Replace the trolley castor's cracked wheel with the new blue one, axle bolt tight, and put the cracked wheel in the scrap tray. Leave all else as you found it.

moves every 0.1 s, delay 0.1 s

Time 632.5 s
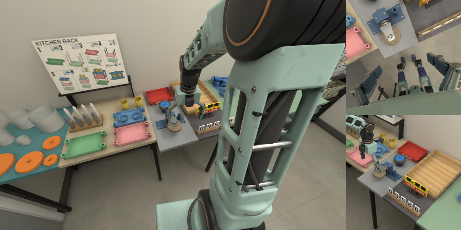C546 R513625357500600500599500513138e523507284

hold
R496501506500499500500
R491503514500497500500
R485506525500494500500
R480509532500493500500
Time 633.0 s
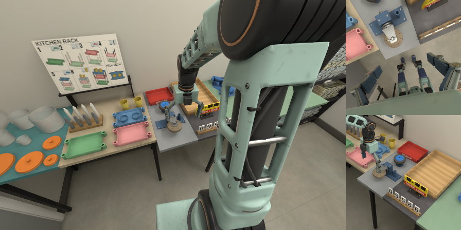C546 R509626363500600500598500518138e522509290

R479515534500493500500
R481522531501493500500
R487524522501494500500
R492522513501496500500
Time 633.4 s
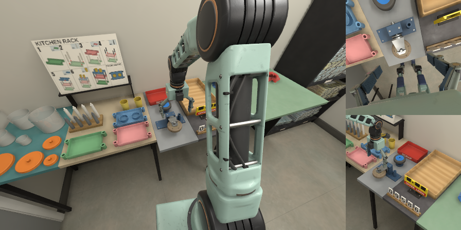C546 R502634374500600499596500527138e519515301

R496515506501498500500
hold
hold
hold
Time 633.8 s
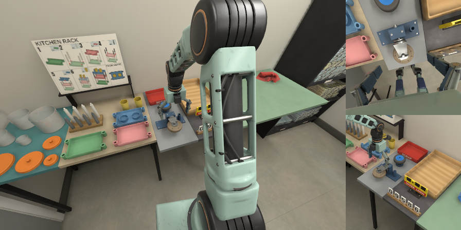C546 R500639377500600500596500530138e518518307

hold
R501508500500499500460
R501517500500498500460
R500520500500498500460
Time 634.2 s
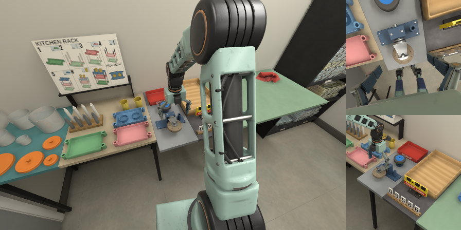C546 R501642377500600500595500531131e518519309

R500519500500499500460
R500517500500500501460
R500515500500500501460
R500508500500500500466
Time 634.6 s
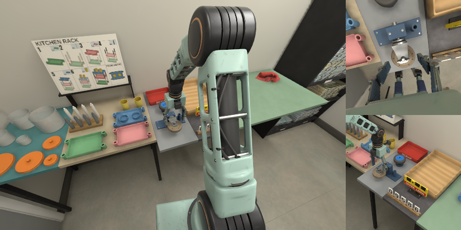C546 R501649377500600500595501532083e518521312

hold
R500500500
R500500500501500500474
hold
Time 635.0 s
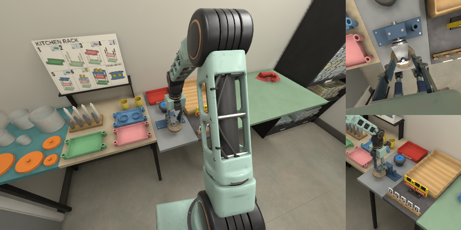C546 R501650377500600500595500532051e517522312

R500500500500500500500
hold
hold
hold
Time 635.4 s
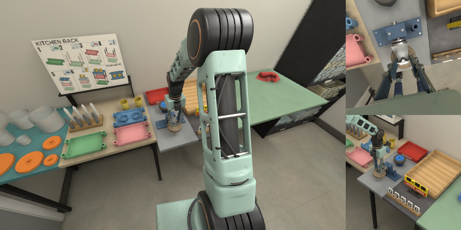C546 R501650377500600500595500532040e517522313

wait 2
R501500500500495500500
R501500500500490500500
R501500500500482500500
R501500500500475500500
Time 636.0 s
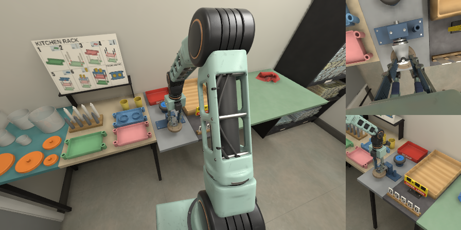C546 R501650377500600500591500541040e518522313

R501500500500466500500
R501500500500461500500
R501500500500464500500
R501500500500472500510
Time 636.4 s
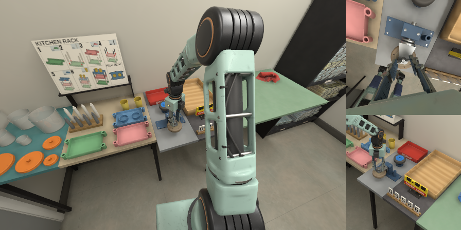C546 R501650377500600500560500580040e522522313

R501500500500485500500
R501500500500495500500
hold
R498500501
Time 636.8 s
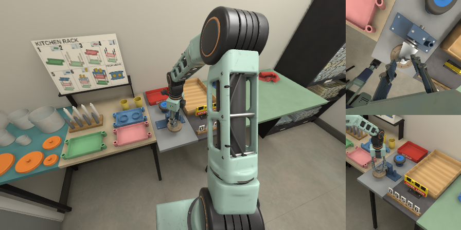C546 R501650377500600500543500590050e524523314

R490500505
R482500508
R484500507
R491500504500500500460
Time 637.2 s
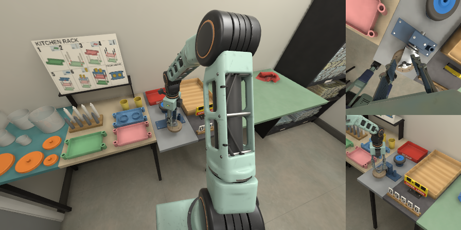C546 R496650379500600500543500590050e523524315

R498500501500500500460
R501500500500500500460
R502500500500500500460
R501500500500500500471
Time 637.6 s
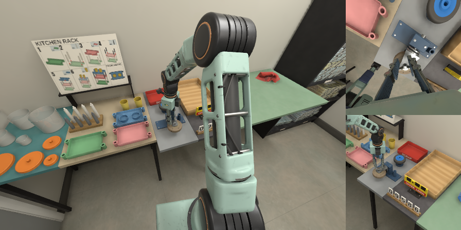C546 R495650380500600500543500590022e521525316

hold
hold
hold
hold
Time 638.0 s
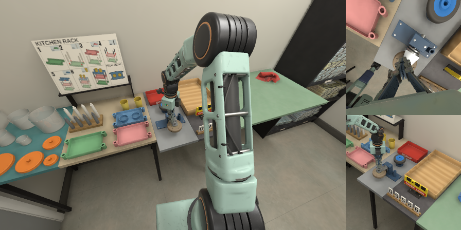C546 R495650380500600500543500590000e521525316

R498500485500503500500
R498500472500506500500
R511499473500507500500
R526499483500506500500
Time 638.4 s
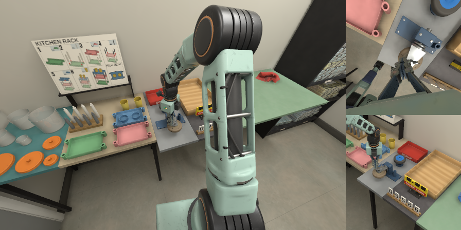C546 R495650372500600501548500588000e521522313

R535500499499507500500
R532500515500507500500
R519502529499507500500
R503500536500507500500
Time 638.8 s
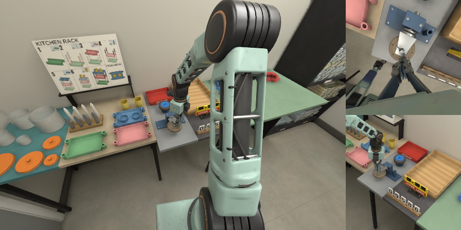C546 R508650376499600500558500582000e526521312

R483500530500506500500
R470499519500506499500
R466499502501507499500
R468500485501507500500
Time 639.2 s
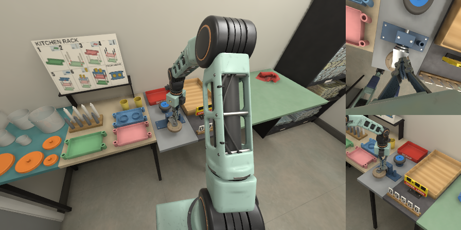C546 R499650384500600499566500576000e520526317

R481501470501506500500
R497500464500506500500
R517500469500507501500
R530500480499507501500
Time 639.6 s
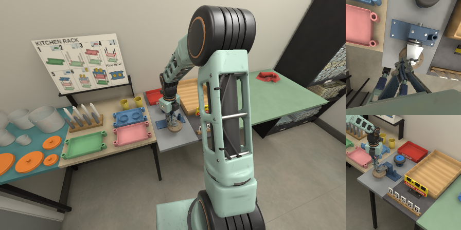C546 R495650373500600501571500570000e518522312

R534500499499507500500
R532500516499507500500
R519500529499507500500
R503500535500506500500
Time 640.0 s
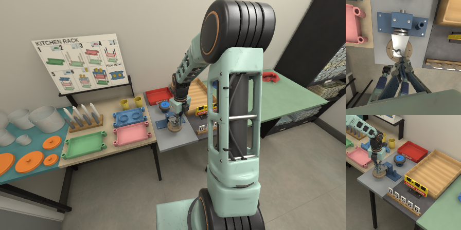C546 R508650375499600499579501561000e523521312

R483500531501506499500
R471500520501507499500
R466500501501507500500
R468501485501506500500
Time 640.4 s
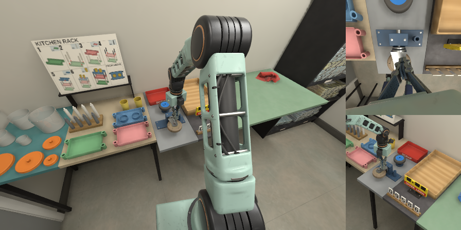C546 R499650384500600500585500553000e518526317

R480500471500506500500
R496499465500507500500
R516500470500507501500
R529500480500506501500
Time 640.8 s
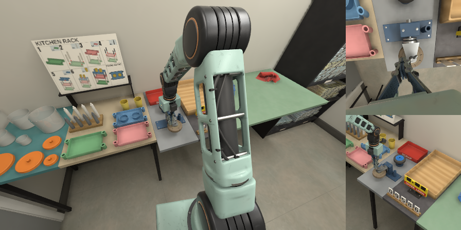C546 R495650373500600500589500545000e515521311

R535500498499507500500
R532501515499507500500
R519500529499507500500
R502500535500506500500
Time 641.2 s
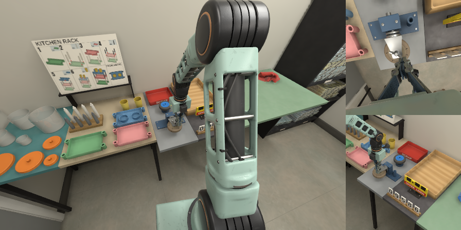C546 R508650374500600500593501536000e520519309

R483500531501506499500
R471500520501507499500
R465500501501507500500
R468500485501506500500
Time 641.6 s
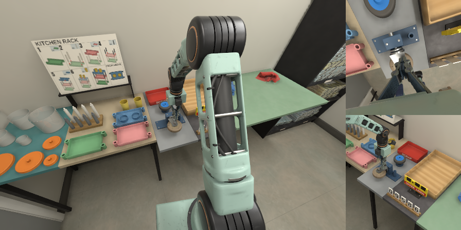C546 R500650384500600500596500526000e517525316

R481499471501506500500
R498499464500507500500
R515500469499507501500
R528500481499507501500
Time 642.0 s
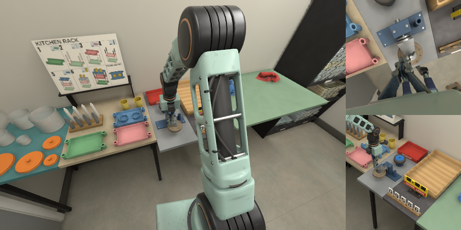C546 R495649372500600501599500517000e513521310

R535501499499507500500
R533501515499506500500
R519500528500506500500
R502500535500507500500
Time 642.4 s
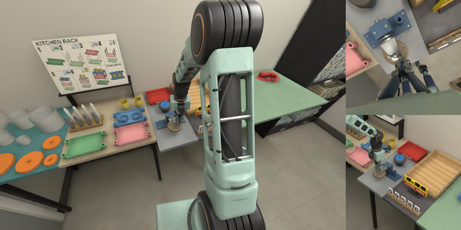C546 R508649374499600500600501507000e518519309

R484499531500507499500
R472500519500506499500
R469501499501506500500
R475500486501506500500
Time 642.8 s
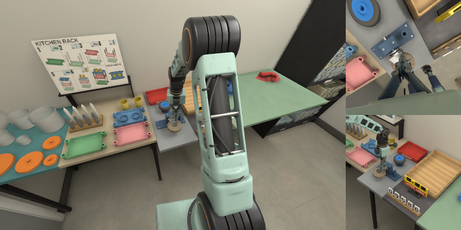C546 R499649383500600499600500496000e513525315

R497499492501504500500
R516499507500502500540
R517500510500500500540
R507501504500500501540
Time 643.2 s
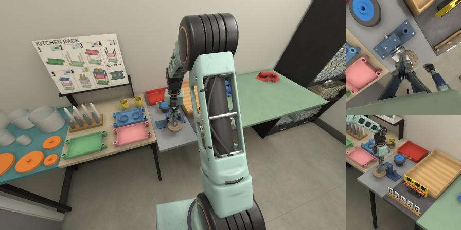C546 R501649383500600500600500492006e513525315

R500500499500500500540
R500500500500500500536
hold
hold
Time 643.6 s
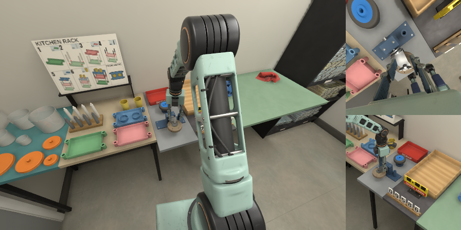C546 R501649384500600500600500492053e514525315

hold
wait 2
R499500487
R499500476
R499499481
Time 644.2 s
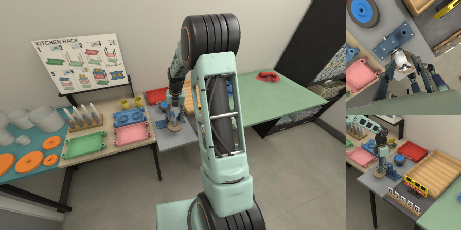C546 R501649380500600500600500492054e514522312

hold
hold
R500500501500500500476
hold
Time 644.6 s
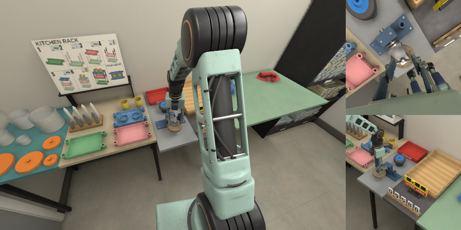C546 R501649377500600500600500492054e514521311

hold
R500500500
hold
hold
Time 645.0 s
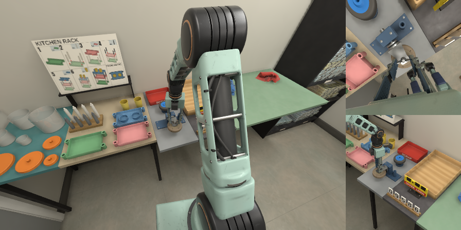C546 R501649377500600501600500492041e514521311

hold
hold
R501500500499489500500
R501500500499477500500
R501500500500469500500
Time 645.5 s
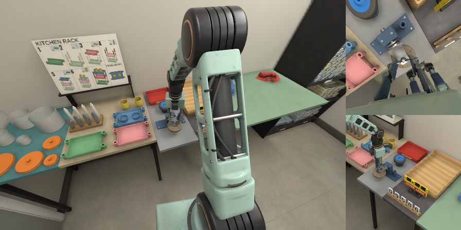C546 R501649377499600500600501504040e515522311

R501500500500466500500
R501498500500472500500
R501496500500481500500
R501496500500490499500
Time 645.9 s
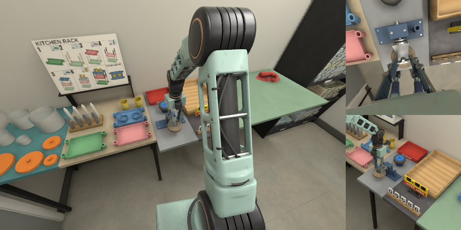C546 R501648377499600500589501545040e519521312

hold
hold
R501487500
R501473500500499500500
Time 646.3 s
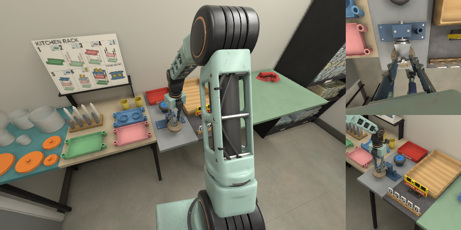C546 R501648377500600500587500550040e519521312

R502464501500497500500
R503463506500492500500
R505475516500478500500
R507491524500464500500
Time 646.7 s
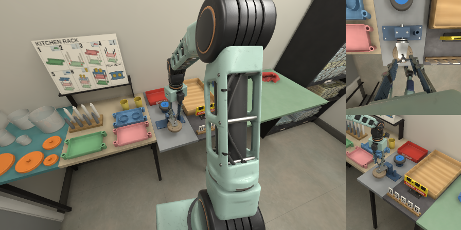C546 R502634378500600500583500555040e521517306

R508500529499458500500
R509502530500457500500
R509503529501457500500
R509504529501457500500
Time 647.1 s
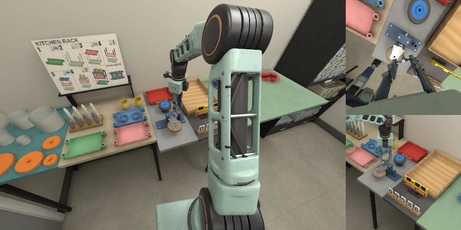C546 R505632389500600499539501592040e525522314

R508511528500458500500
R507519525500462500500
R505524516501476500500
R502523506501490500500
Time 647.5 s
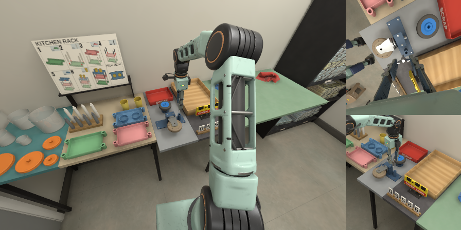C546 R509637401500600499478501598040e531532324

R500515501
R500505500
hold
hold
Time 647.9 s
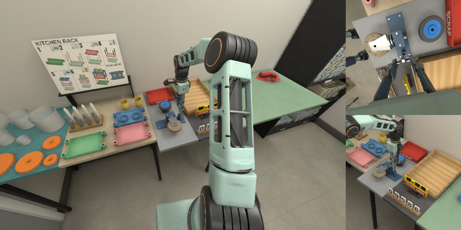C546 R509643403500600500469500595040e531535326

R499503500
R498506501
R498509501
R499511500
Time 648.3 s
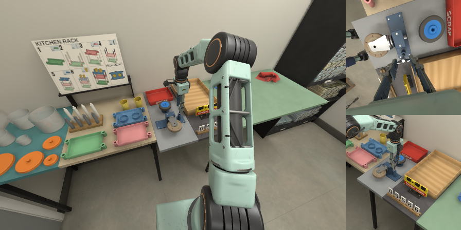C546 R509645403500600500470500595040e531537327

R500517500
R500521500
R500521500
R500519500
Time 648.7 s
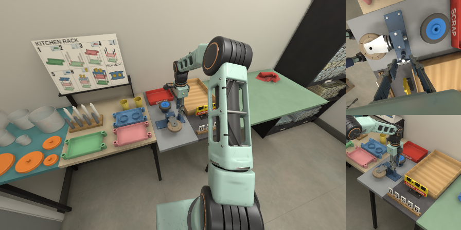C546 R509652403500600500470500595040e531539329

R500511500
hold
hold
R500500500500500501516
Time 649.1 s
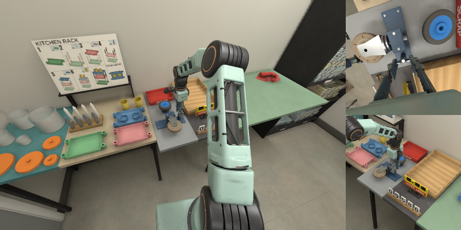C546 R509657403500600500470500595040e531541331

hold
R500500500500500500500
hold
R500498500
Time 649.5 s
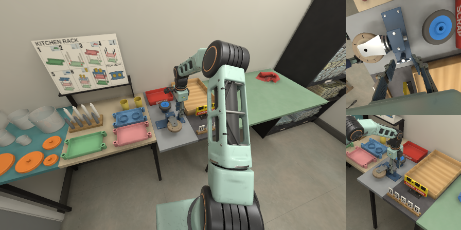C546 R509657403499600500470500595056e531541331

R500487500
R500475498500502501500
R498472490499513504500
R497477481499525507540
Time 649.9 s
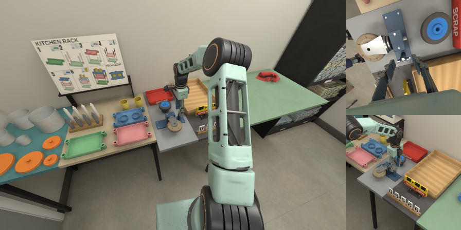C546 R509650402498600500473499596056e532536327

R495489475499534510540
R494498471500539512540
R494502471502541513540
R494502471504541513540
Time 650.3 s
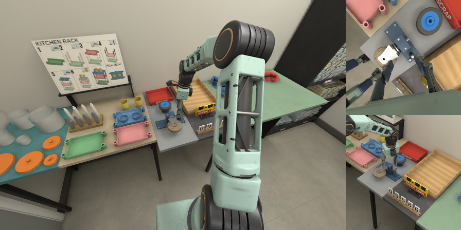C546 R506646393486599503518499598077e535528319

R494502470506541512500
R494502471507540510500
R495502471508539509500
R495503473508537507500
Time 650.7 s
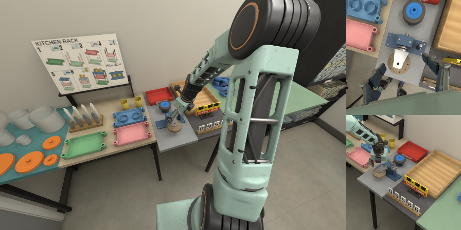C546 R504647379478593528577499564116e533514301

R497507480507529505500
R497511488505518502500
R500509494502509501500
hold
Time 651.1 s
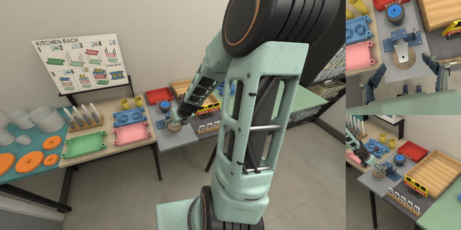C546 R503649371485589544595500532116e527512297

hold
hold
R498507504
R498514507500499499500
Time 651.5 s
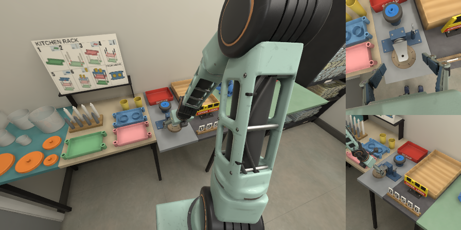C546 R503650371486589544596500529116e527512297

R498519509
R498519509
R498517508500499500500
R498514507
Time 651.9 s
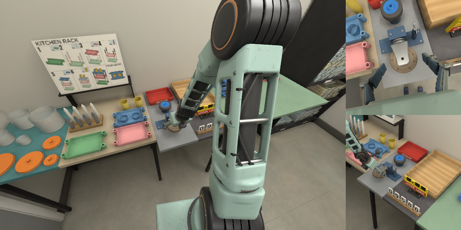C546 R502657374487589544595500530116e527517306

R499508504
hold
hold
R500499499500500500464
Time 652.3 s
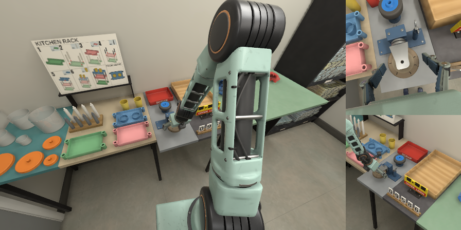C546 R501661376486589544595500531116e527520310

R500500500
hold
hold
hold
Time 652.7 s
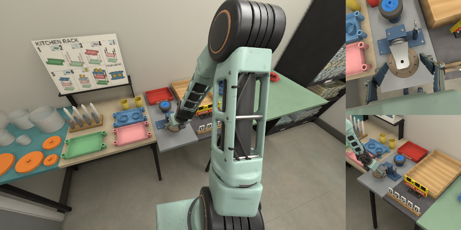C546 R501661376486589544595500531098e527520310

hold
hold
hold
R504500488
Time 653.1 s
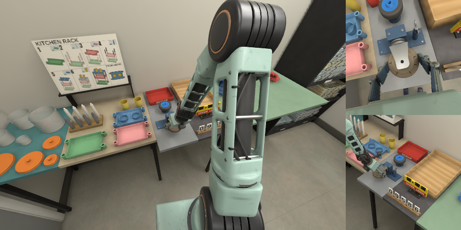C546 R501661376486589544595500531091e527520310

R508500476
R511499467
R511498466499500500500
R510492470
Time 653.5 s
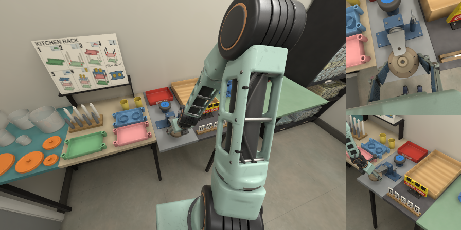C546 R505661365486589544595500531091e531518307

R508483477
R503467492
R496458509500500500500
R489469529
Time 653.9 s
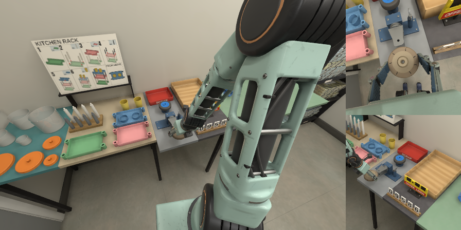C546 R506648360486589543595500531091e530509290

R484485544501501500500
R481496551502501501500
R480499552
R481501551503501500500
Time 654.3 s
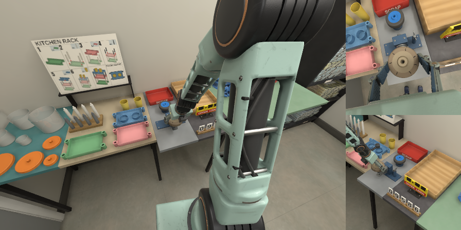C546 R500645377486589544595500530091e524511294

R481501551
R481501551502501501500
R482501551503501501500
R482501551
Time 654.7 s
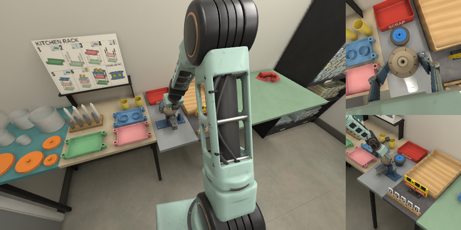C546 R491646402486588546596500529091e513521310

R482501552503501501500
R482501551
R482501550503501501500
R482502551e480533524
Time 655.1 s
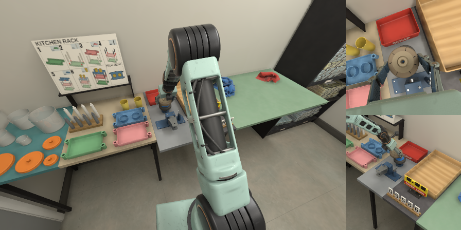C546 R484647424486587548596500528091e506533321

R481504551503501500500e481538525
R482509550e486543526
R483514549503501501500e489550527
R484519547
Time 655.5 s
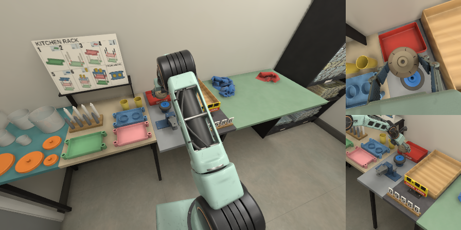C546 R476651446487586550596499527091e499553333

R486522542503501501500
R490520534
R493516524
R498508513
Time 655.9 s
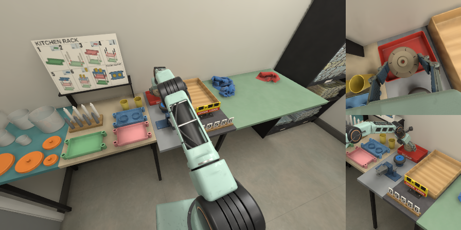C546 R471659459487585551597499526091e498572340

hold
hold
R500499500
hold
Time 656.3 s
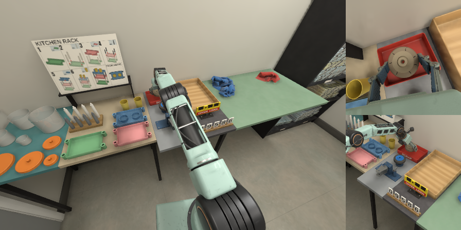C546 R470660462486584552597500526091e499579342

R500502500
R501510500
R502520501501500501500
R503524502
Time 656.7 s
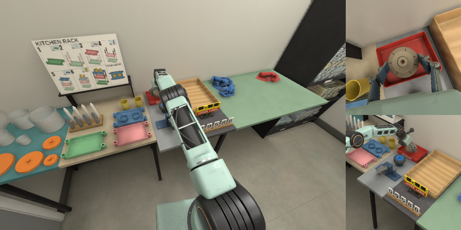C546 R471665462486584552597500526091e499582342

R503522501
R501517500
R500511500
R500505500
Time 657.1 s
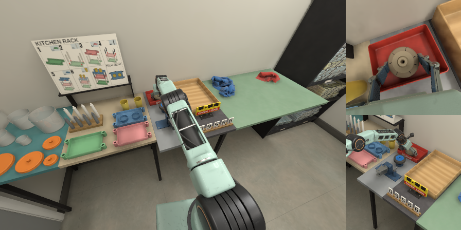C546 R471673462486584553597500526091e500587343

hold
hold
R500500500500500500517
hold
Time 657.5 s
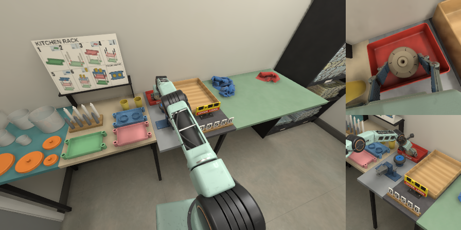C546 R471673462486584553597500526093e500588343

hold
hold
hold
hold
R500494499
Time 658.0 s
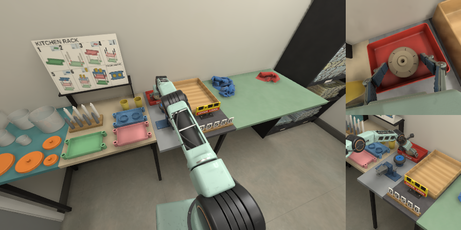C546 R471673462486584553597500526108e500588343

R501483497
R502469495
R503458493
R506456487496500499500
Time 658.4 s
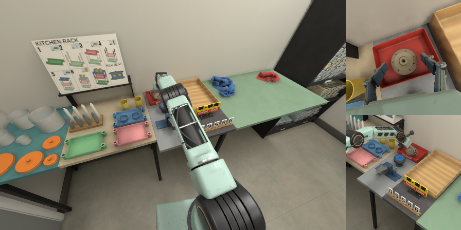C546 R472663461486584553597500526108e499580342

R509462477491499498500
R512475470487499496508
R514488467484499495500
R514499466483499495500
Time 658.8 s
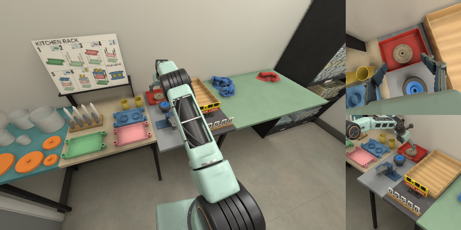C546 R476649449489592538596500527115e500563338

R514504466483499495500
R514505466483499494500
R514505468483499494500
R512507473485499495500
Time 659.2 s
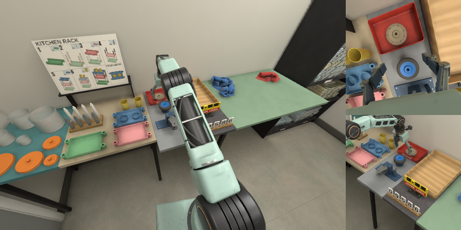C546 R481650436494598519596500529116e501563338

R508511480489499497500
R504510488494499498500
R502506495497500499500
hold
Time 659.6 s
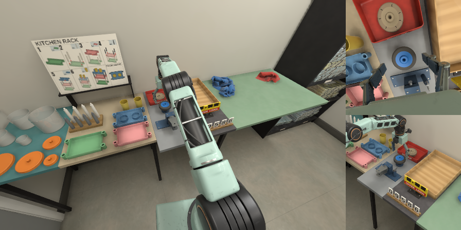C546 R484653429498600505595500530116e502567340

hold
hold
R501512499
R501524498
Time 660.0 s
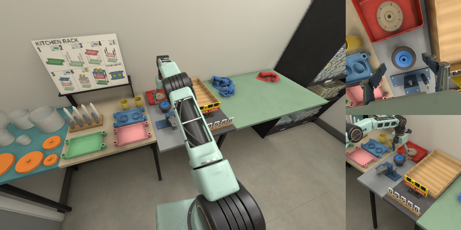C546 R484655429498600505595500530116e502568341

R501529498
R501525498500499500500
R501515499
hold
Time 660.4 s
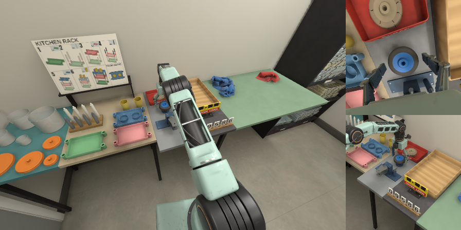C546 R485665428498600504595500530116e501571341

hold
R500499500500500500464
hold
hold
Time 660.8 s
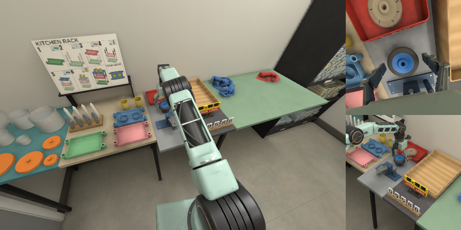C546 R485665428498600505595500530114e501572341

hold
hold
hold
hold
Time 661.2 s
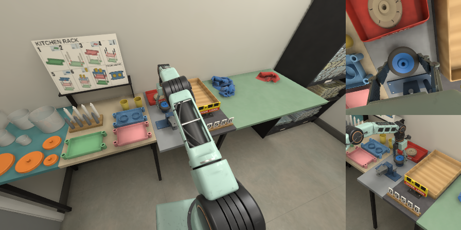C546 R485665428498600505595500530091e501572341

hold
R501487497
R502472493
R504457486
R507454478
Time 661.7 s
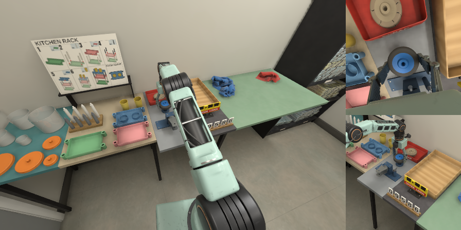C546 R485660426498600505595500530091e501566339

R512464466e498446472
R516479455
R517492448
R517498446
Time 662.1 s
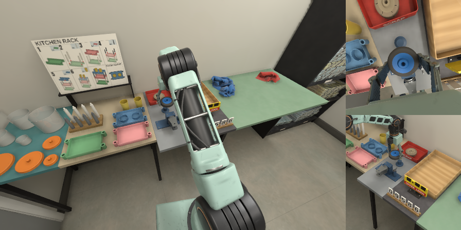C546 R490645413498600506595500530091e501542327

R517501446
R518501446
R518501446
R517501447
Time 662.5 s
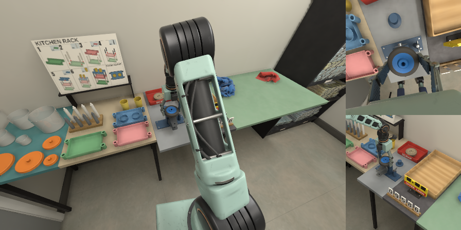C546 R498645386498600506595500530091e506522309

R517502447
R517505449
R514519459
R509533473
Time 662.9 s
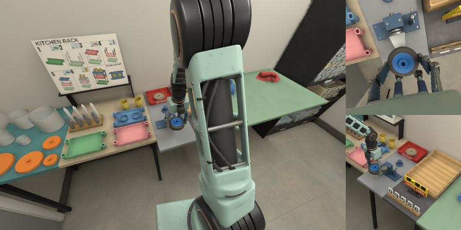C546 R505647364498600506595500531091e510514299

R504536488
R501528498
R500515500
hold
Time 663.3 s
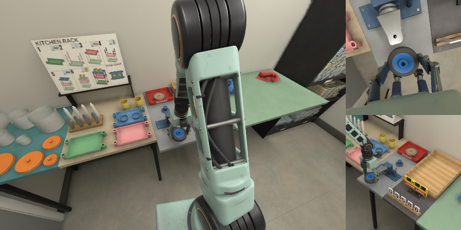C546 R507660359499600504595500530091e509518305

hold
hold
R500500500
R499500504
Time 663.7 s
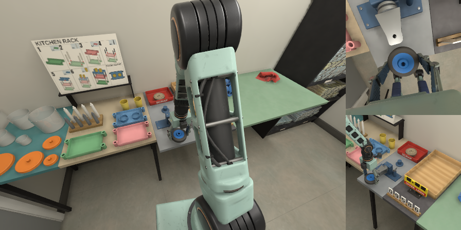C546 R507661359499600505595500530091e509519306

R496500511
R494500516
R494500519
R494499519
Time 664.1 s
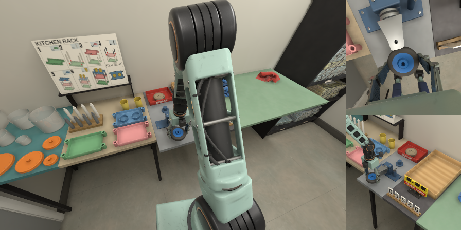C546 R505661363499600504595500530091e508520308

R494499518
R494499517
R495500516
R493500521
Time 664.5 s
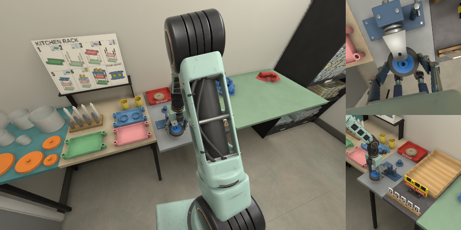C546 R503661370499600502595500530091e506524313

R495502516
R497501510e494505505
hold
R499500502
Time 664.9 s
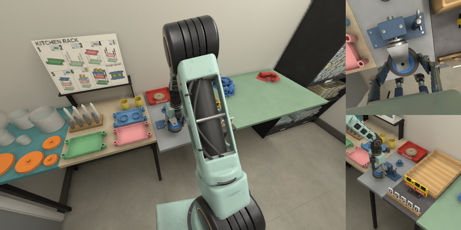C546 R501662377498600504595500530091e504526314

hold
hold
hold
R500501500500500500519
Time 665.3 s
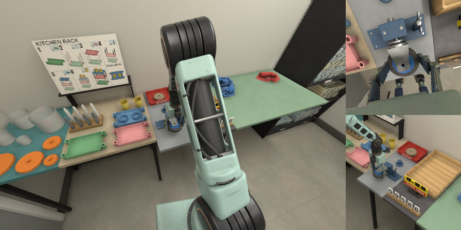C546 R501662377498600505595500530091e504526314

hold
hold
hold
R500498500
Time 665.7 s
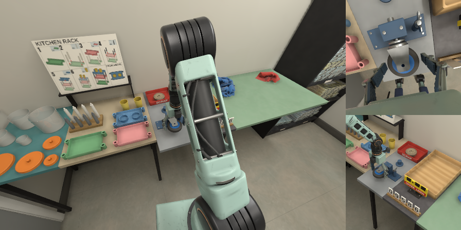C546 R501662377498600505595500530110e504527314

R500487499
R501476500500498500500
R503469505499489500500
R505469512499479500460
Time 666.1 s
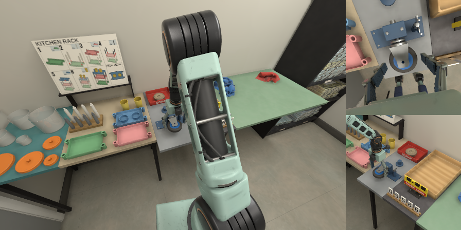C546 R501655377498600505594500533110e505524312

R506479519499469499460
R506492522499462499460
R507498525498458499460
R508499525499459499466
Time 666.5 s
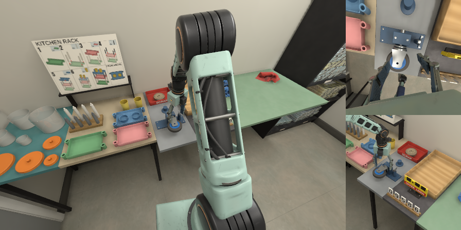C546 R504647385498600502567500574083e511523313

R507499525500459499500
R506499525500459499500
R507499525500460499500
R507499523500461499500
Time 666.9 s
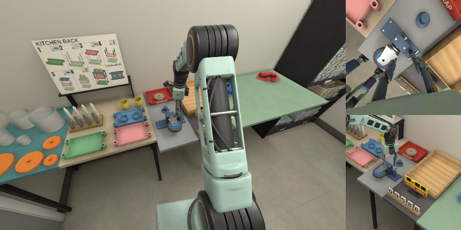C546 R507647396499600500511501599056e517530321

R505502518500470499500
R503505513501479499500
R501504506501490500500
hold
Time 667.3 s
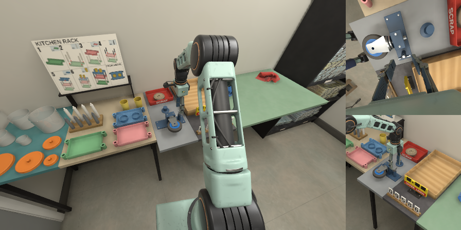C546 R509648403500600499471501596056e521536327

hold
R500500500500500500500
hold
R500502500
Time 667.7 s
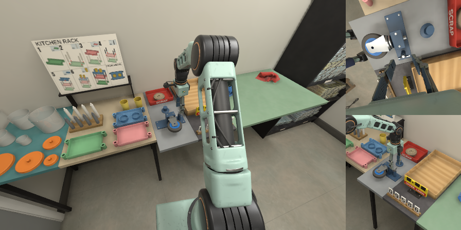C546 R509648403500600500470500595056e522536327

R500510500
R500519500
R500522501
R500519501501499500500
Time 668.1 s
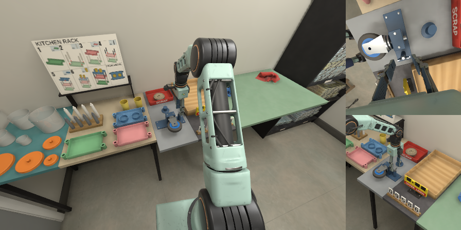C546 R509653403500600499470501595056e522538328

R500511500
hold
hold
R500500500500500500474
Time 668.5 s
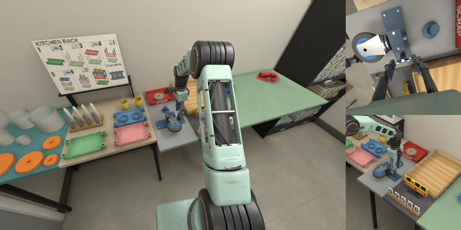C546 R509657403500600500469500595056e522540330

hold
hold
hold
hold
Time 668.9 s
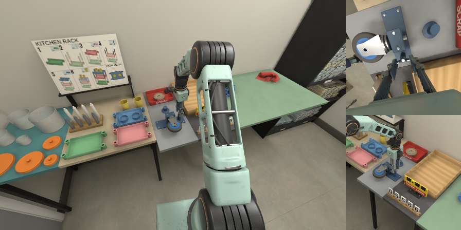C546 R509657403500600500469500595040e522540330

hold
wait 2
R500489500e497495496
R500476500
R500464500
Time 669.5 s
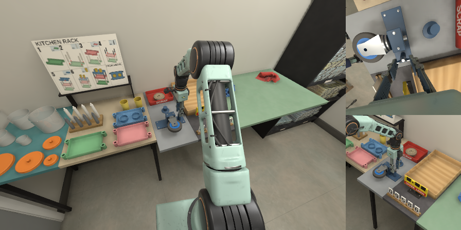C546 R509656403500600500469500595040e521539329

R499459498
R497459490
R494466479
R490481467
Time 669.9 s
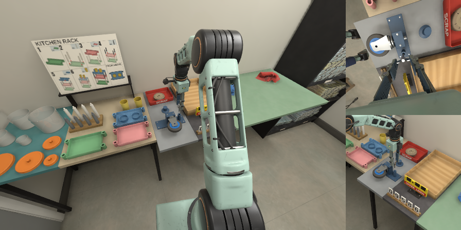C546 R508639402500600501469499595040e521531323

R488494459
R487501457
R488502459
R491506470
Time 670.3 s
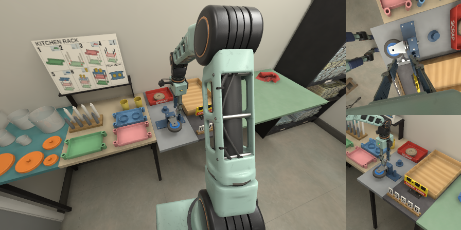C546 R504634386500600501469499595040e520520310

R495511483
R498509494
hold
hold
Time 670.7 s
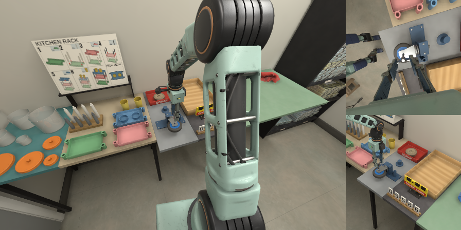C546 R501638377500600500469500595040e519517306

hold
R500500500
R500502501
R500504501500500501500
R500505501
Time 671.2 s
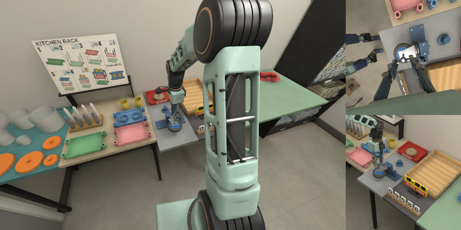C546 R501638377500600500469500595040e519518307

R500505500
R500505500
R500505500
R500505500
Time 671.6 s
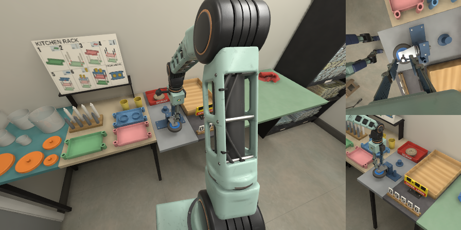C546 R501641377499600500469500595040e520519308

R500506500
R500506500
R500506500
R500505500
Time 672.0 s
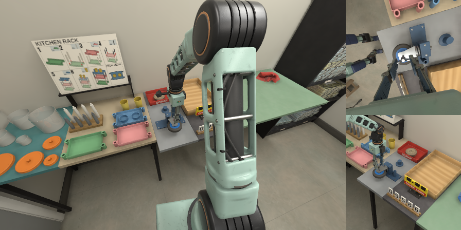C546 R501643377499600500469500595040e519519309

R500505500
R500505500
R500505500
R500506500
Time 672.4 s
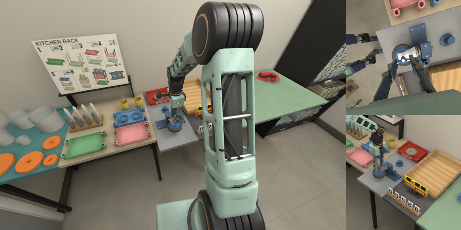C546 R501645377499600500469500595040e519520310

R500506500
R500505500
R500505500
R500505500
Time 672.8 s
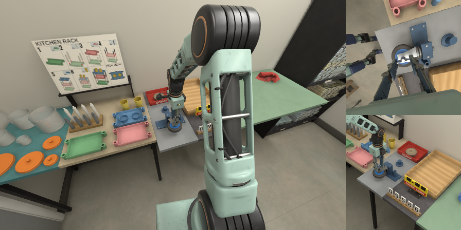C546 R501648377499600500469500595040e519521312

R500505500
R500505500
R500500500
hold
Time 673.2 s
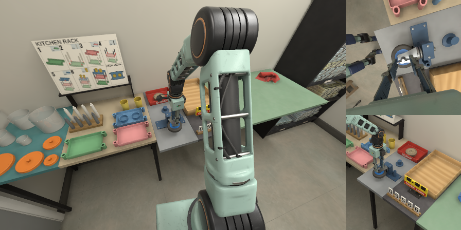C546 R501649377499600500469500595040e519522313

hold
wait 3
R499500501500502500500
R499500501500511500500
R499500500500523500500
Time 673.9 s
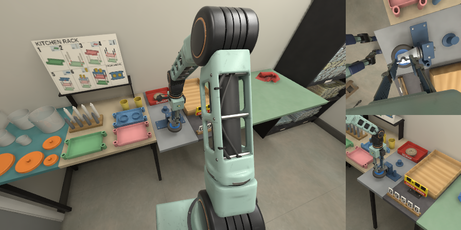C546 R501649377499600500470500596040e519522312

R499500500500534500500
R498501500500541500500
R498501501500541499500
R498501501500534500510
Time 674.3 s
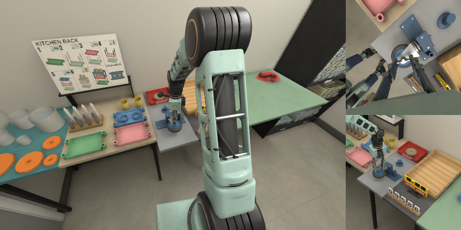C546 R501649377499600500516500599040e515522311

R498501501500519500500
R499501501500507500500
hold
R502500499
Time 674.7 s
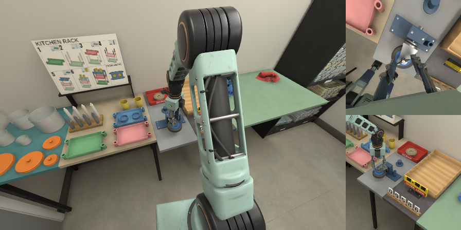C546 R500649377500600500548500588050e512522311

R510499495
R517499491
R514499492
R507500496
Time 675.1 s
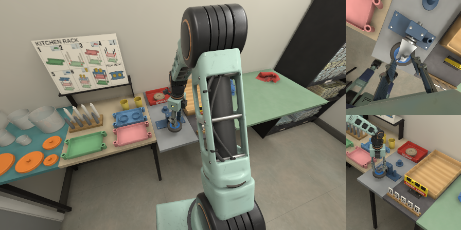C546 R504649375500600500547500588050e514520310

hold
hold
R500500500499500500460
R500500500499500500460
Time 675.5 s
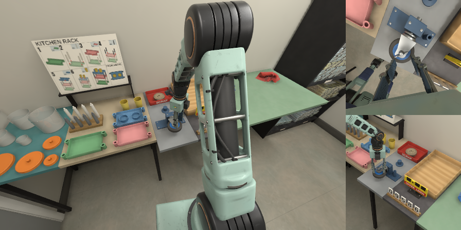C546 R506649374500600500547500588050e515520309

R500500500500500500460
R500500499500500500461
hold
R500500500
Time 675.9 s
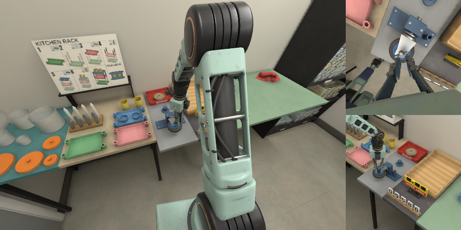C546 R506649374500600500547500588012e515520309

R498500499
R490500490500503500500
R479500483500507500500
R471500493501508500500
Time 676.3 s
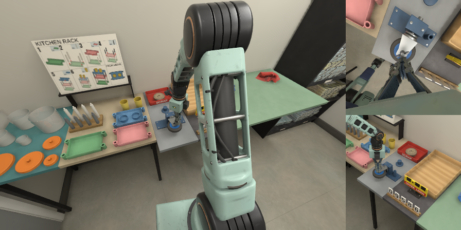C546 R503649371500600499550501587000e513519307

R470500511500508500500
R479501528500508500500
R495501535500508500500
R514502532500508501500
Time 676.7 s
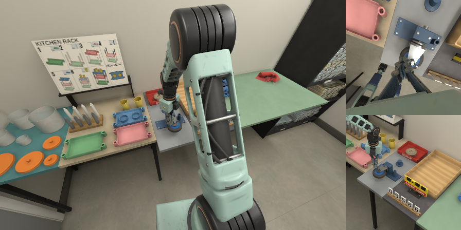C546 R493649377500600500560500580000e508524313

R529500523501508501500
R536500503501508500500
R533500484500508500500
R519500471500508500500
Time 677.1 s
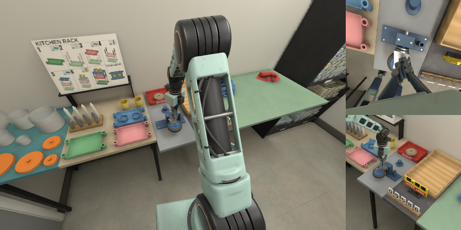C546 R503649384500600500569500573000e511525315

R504500465500508500500e497484478
R484501469500507500500
R470502480499508499500
R465500499499508499500
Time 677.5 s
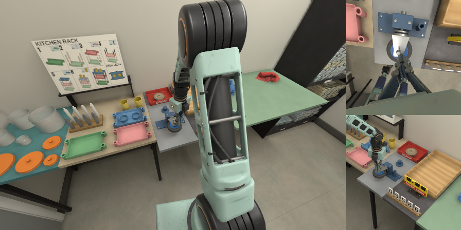C546 R503649370499600500578500563000e509519306

R468500517500508500500
R483500530500507501500
R499500535500507501500
R519501529500508500500
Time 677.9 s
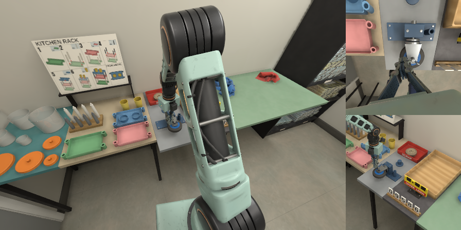C546 R493649376500600500584500554000e505523310

R532501518500508500500
R535500500501508500500
R530500481501508501500
R515500468500508500500
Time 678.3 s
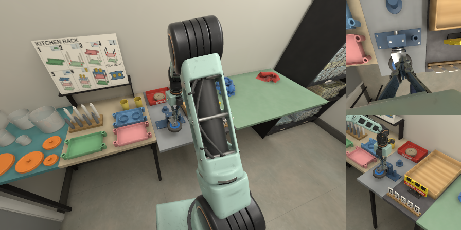C546 R504650383500600499590500544000e508525314

R500500464500508499500
R480500472500508500500
R467502482499508500500
R464501503499507500500
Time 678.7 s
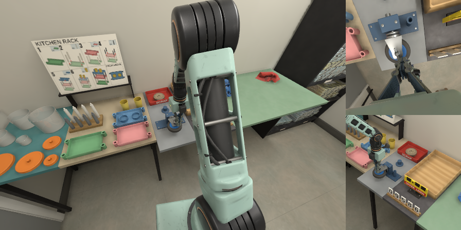C546 R503650370499600501595500531000e507519306

R470501520499507500500
R487500533500508500500
R504500535500508500500
R522500526500508500500
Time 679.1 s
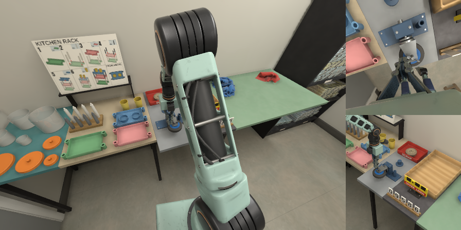C546 R494650379500600500598500519000e502525312

R533501513500508501500
R534501495501508501500
R529500478501508500500
R511500466500507500500e500484480
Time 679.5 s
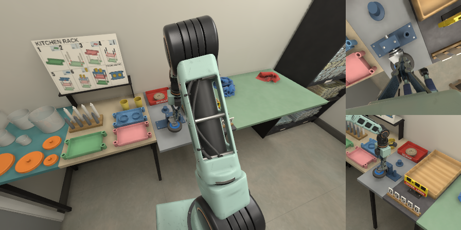C546 R504650383499600500600501509000e506526314

R494500465500507500500e493486478
R477500475500508499500e488492483
R466501487499508499500e484499491
R465501507499508500500e482508503
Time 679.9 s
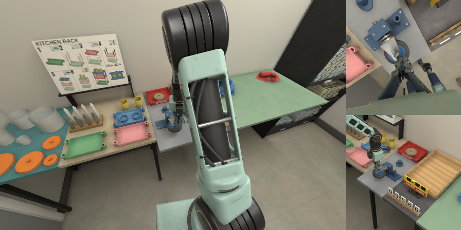C546 R502650370500600501600500495000e503520305

R473500524499508500500
R492500534500508500500
R508501535501508500500
R524500524501508501500
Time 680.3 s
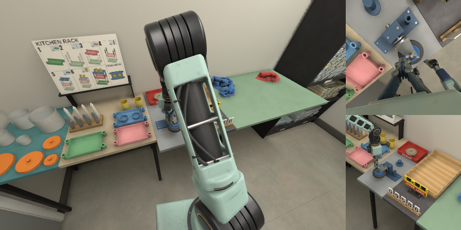C546 R494650380500600499599500483000e499527312

R534501509500507501500
R531501490500508500500
R520500479501508500500
R500500491
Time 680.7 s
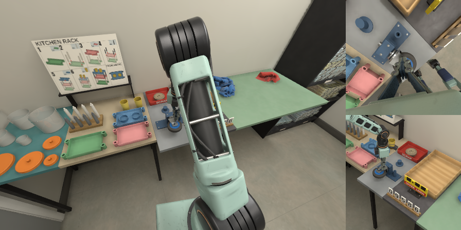C546 R505650381499600499596500471000e503525311

R488500510500501499540
R488501515499500499540
R495501506499500500540
R500499500500500500540
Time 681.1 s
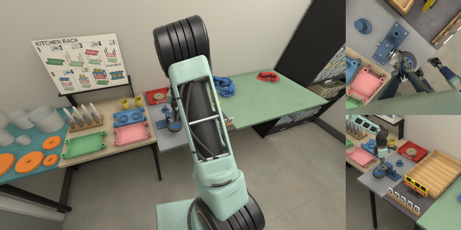C546 R503651383500600499595500469009e502527313

R500499499500500500539
R499500500
hold
hold
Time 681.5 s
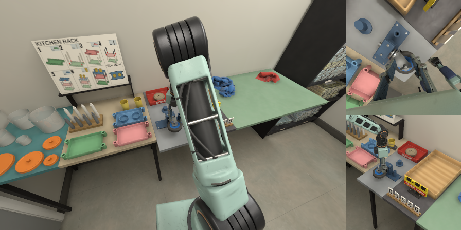C546 R503650383500600499595500469054e501527313

hold
hold
R496500488500499500500
R493500477
R494499482501499500500
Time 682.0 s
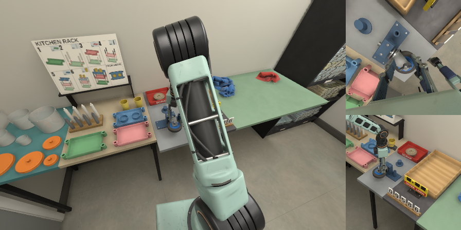C546 R502650381500600499595500469054e501526312

R499500494500499500500
hold
hold
hold
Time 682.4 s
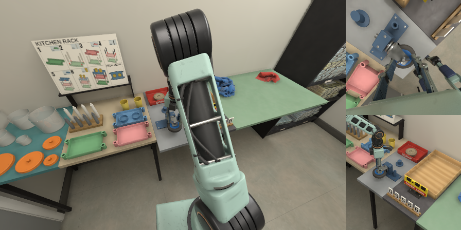C546 R501650377500600500596500471054e501524309

R500500500500500500476
hold
hold
R499500500
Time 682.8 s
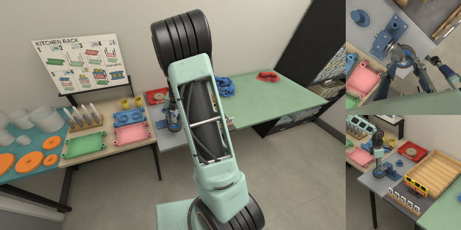C546 R501650377500600500596500471041e501524310

hold
hold
hold
hold
R499500500500516500500
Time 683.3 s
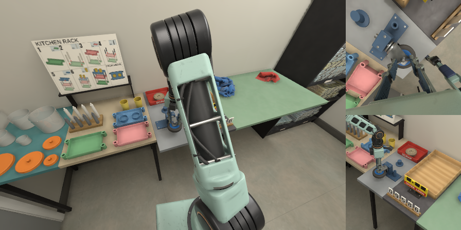C546 R501650377500600500596500471040e501524310

R499500500500533500500
R499500500500541500500
R499500499500543500500
R498500499500539500500
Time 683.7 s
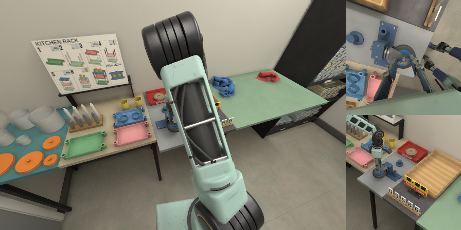C546 R501650377500600500572500430040e498525309

R498500499500534500500e485505497
R498500499500527500500
R498500499500521500500
R498500499500516500500
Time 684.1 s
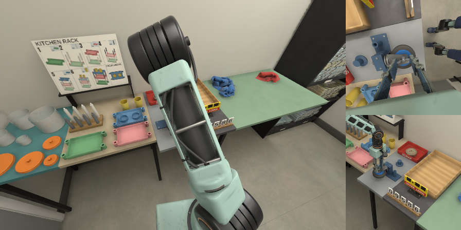C546 R501650377500600500533500406040e492526308

R499500499500513500500
R499500499500508500500
hold
hold
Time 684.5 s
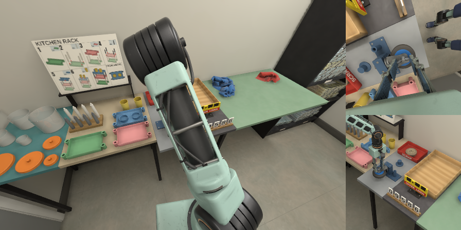C546 R500650377500600500519500402040e490527307

R500500499499501500520
hold
R500500500
hold
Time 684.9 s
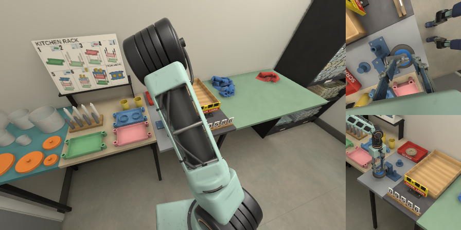C546 R500650377500600499519499402059e490527308

R500498500500500500520
R500489500
R501478500
R501467500
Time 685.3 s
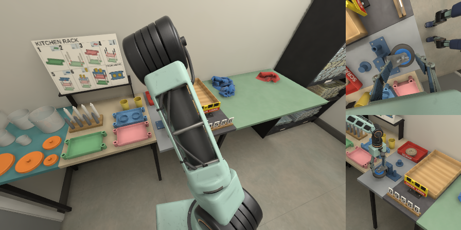C546 R500646377500600500519500402080e491525305

R500460500
R500457500500500500500
R501459500
R500468500
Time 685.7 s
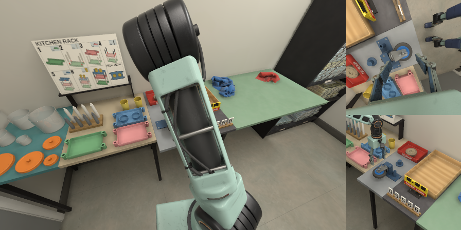C546 R500630377500600500519500402080e494520300

R500477500
R500489500
hold
hold
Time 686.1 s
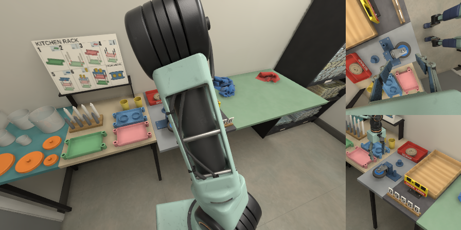C546 R500621377500600500519500402080e496517296

hold
R500500500
hold
hold
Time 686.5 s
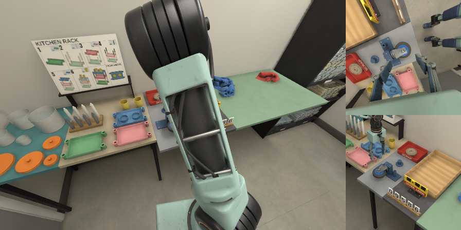C546 R500622377500600500519500402080e496517296

hold
hold
hold
hold
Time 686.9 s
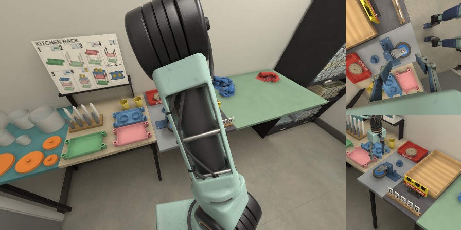C546 R500622377500600500519500402080e496517296

done
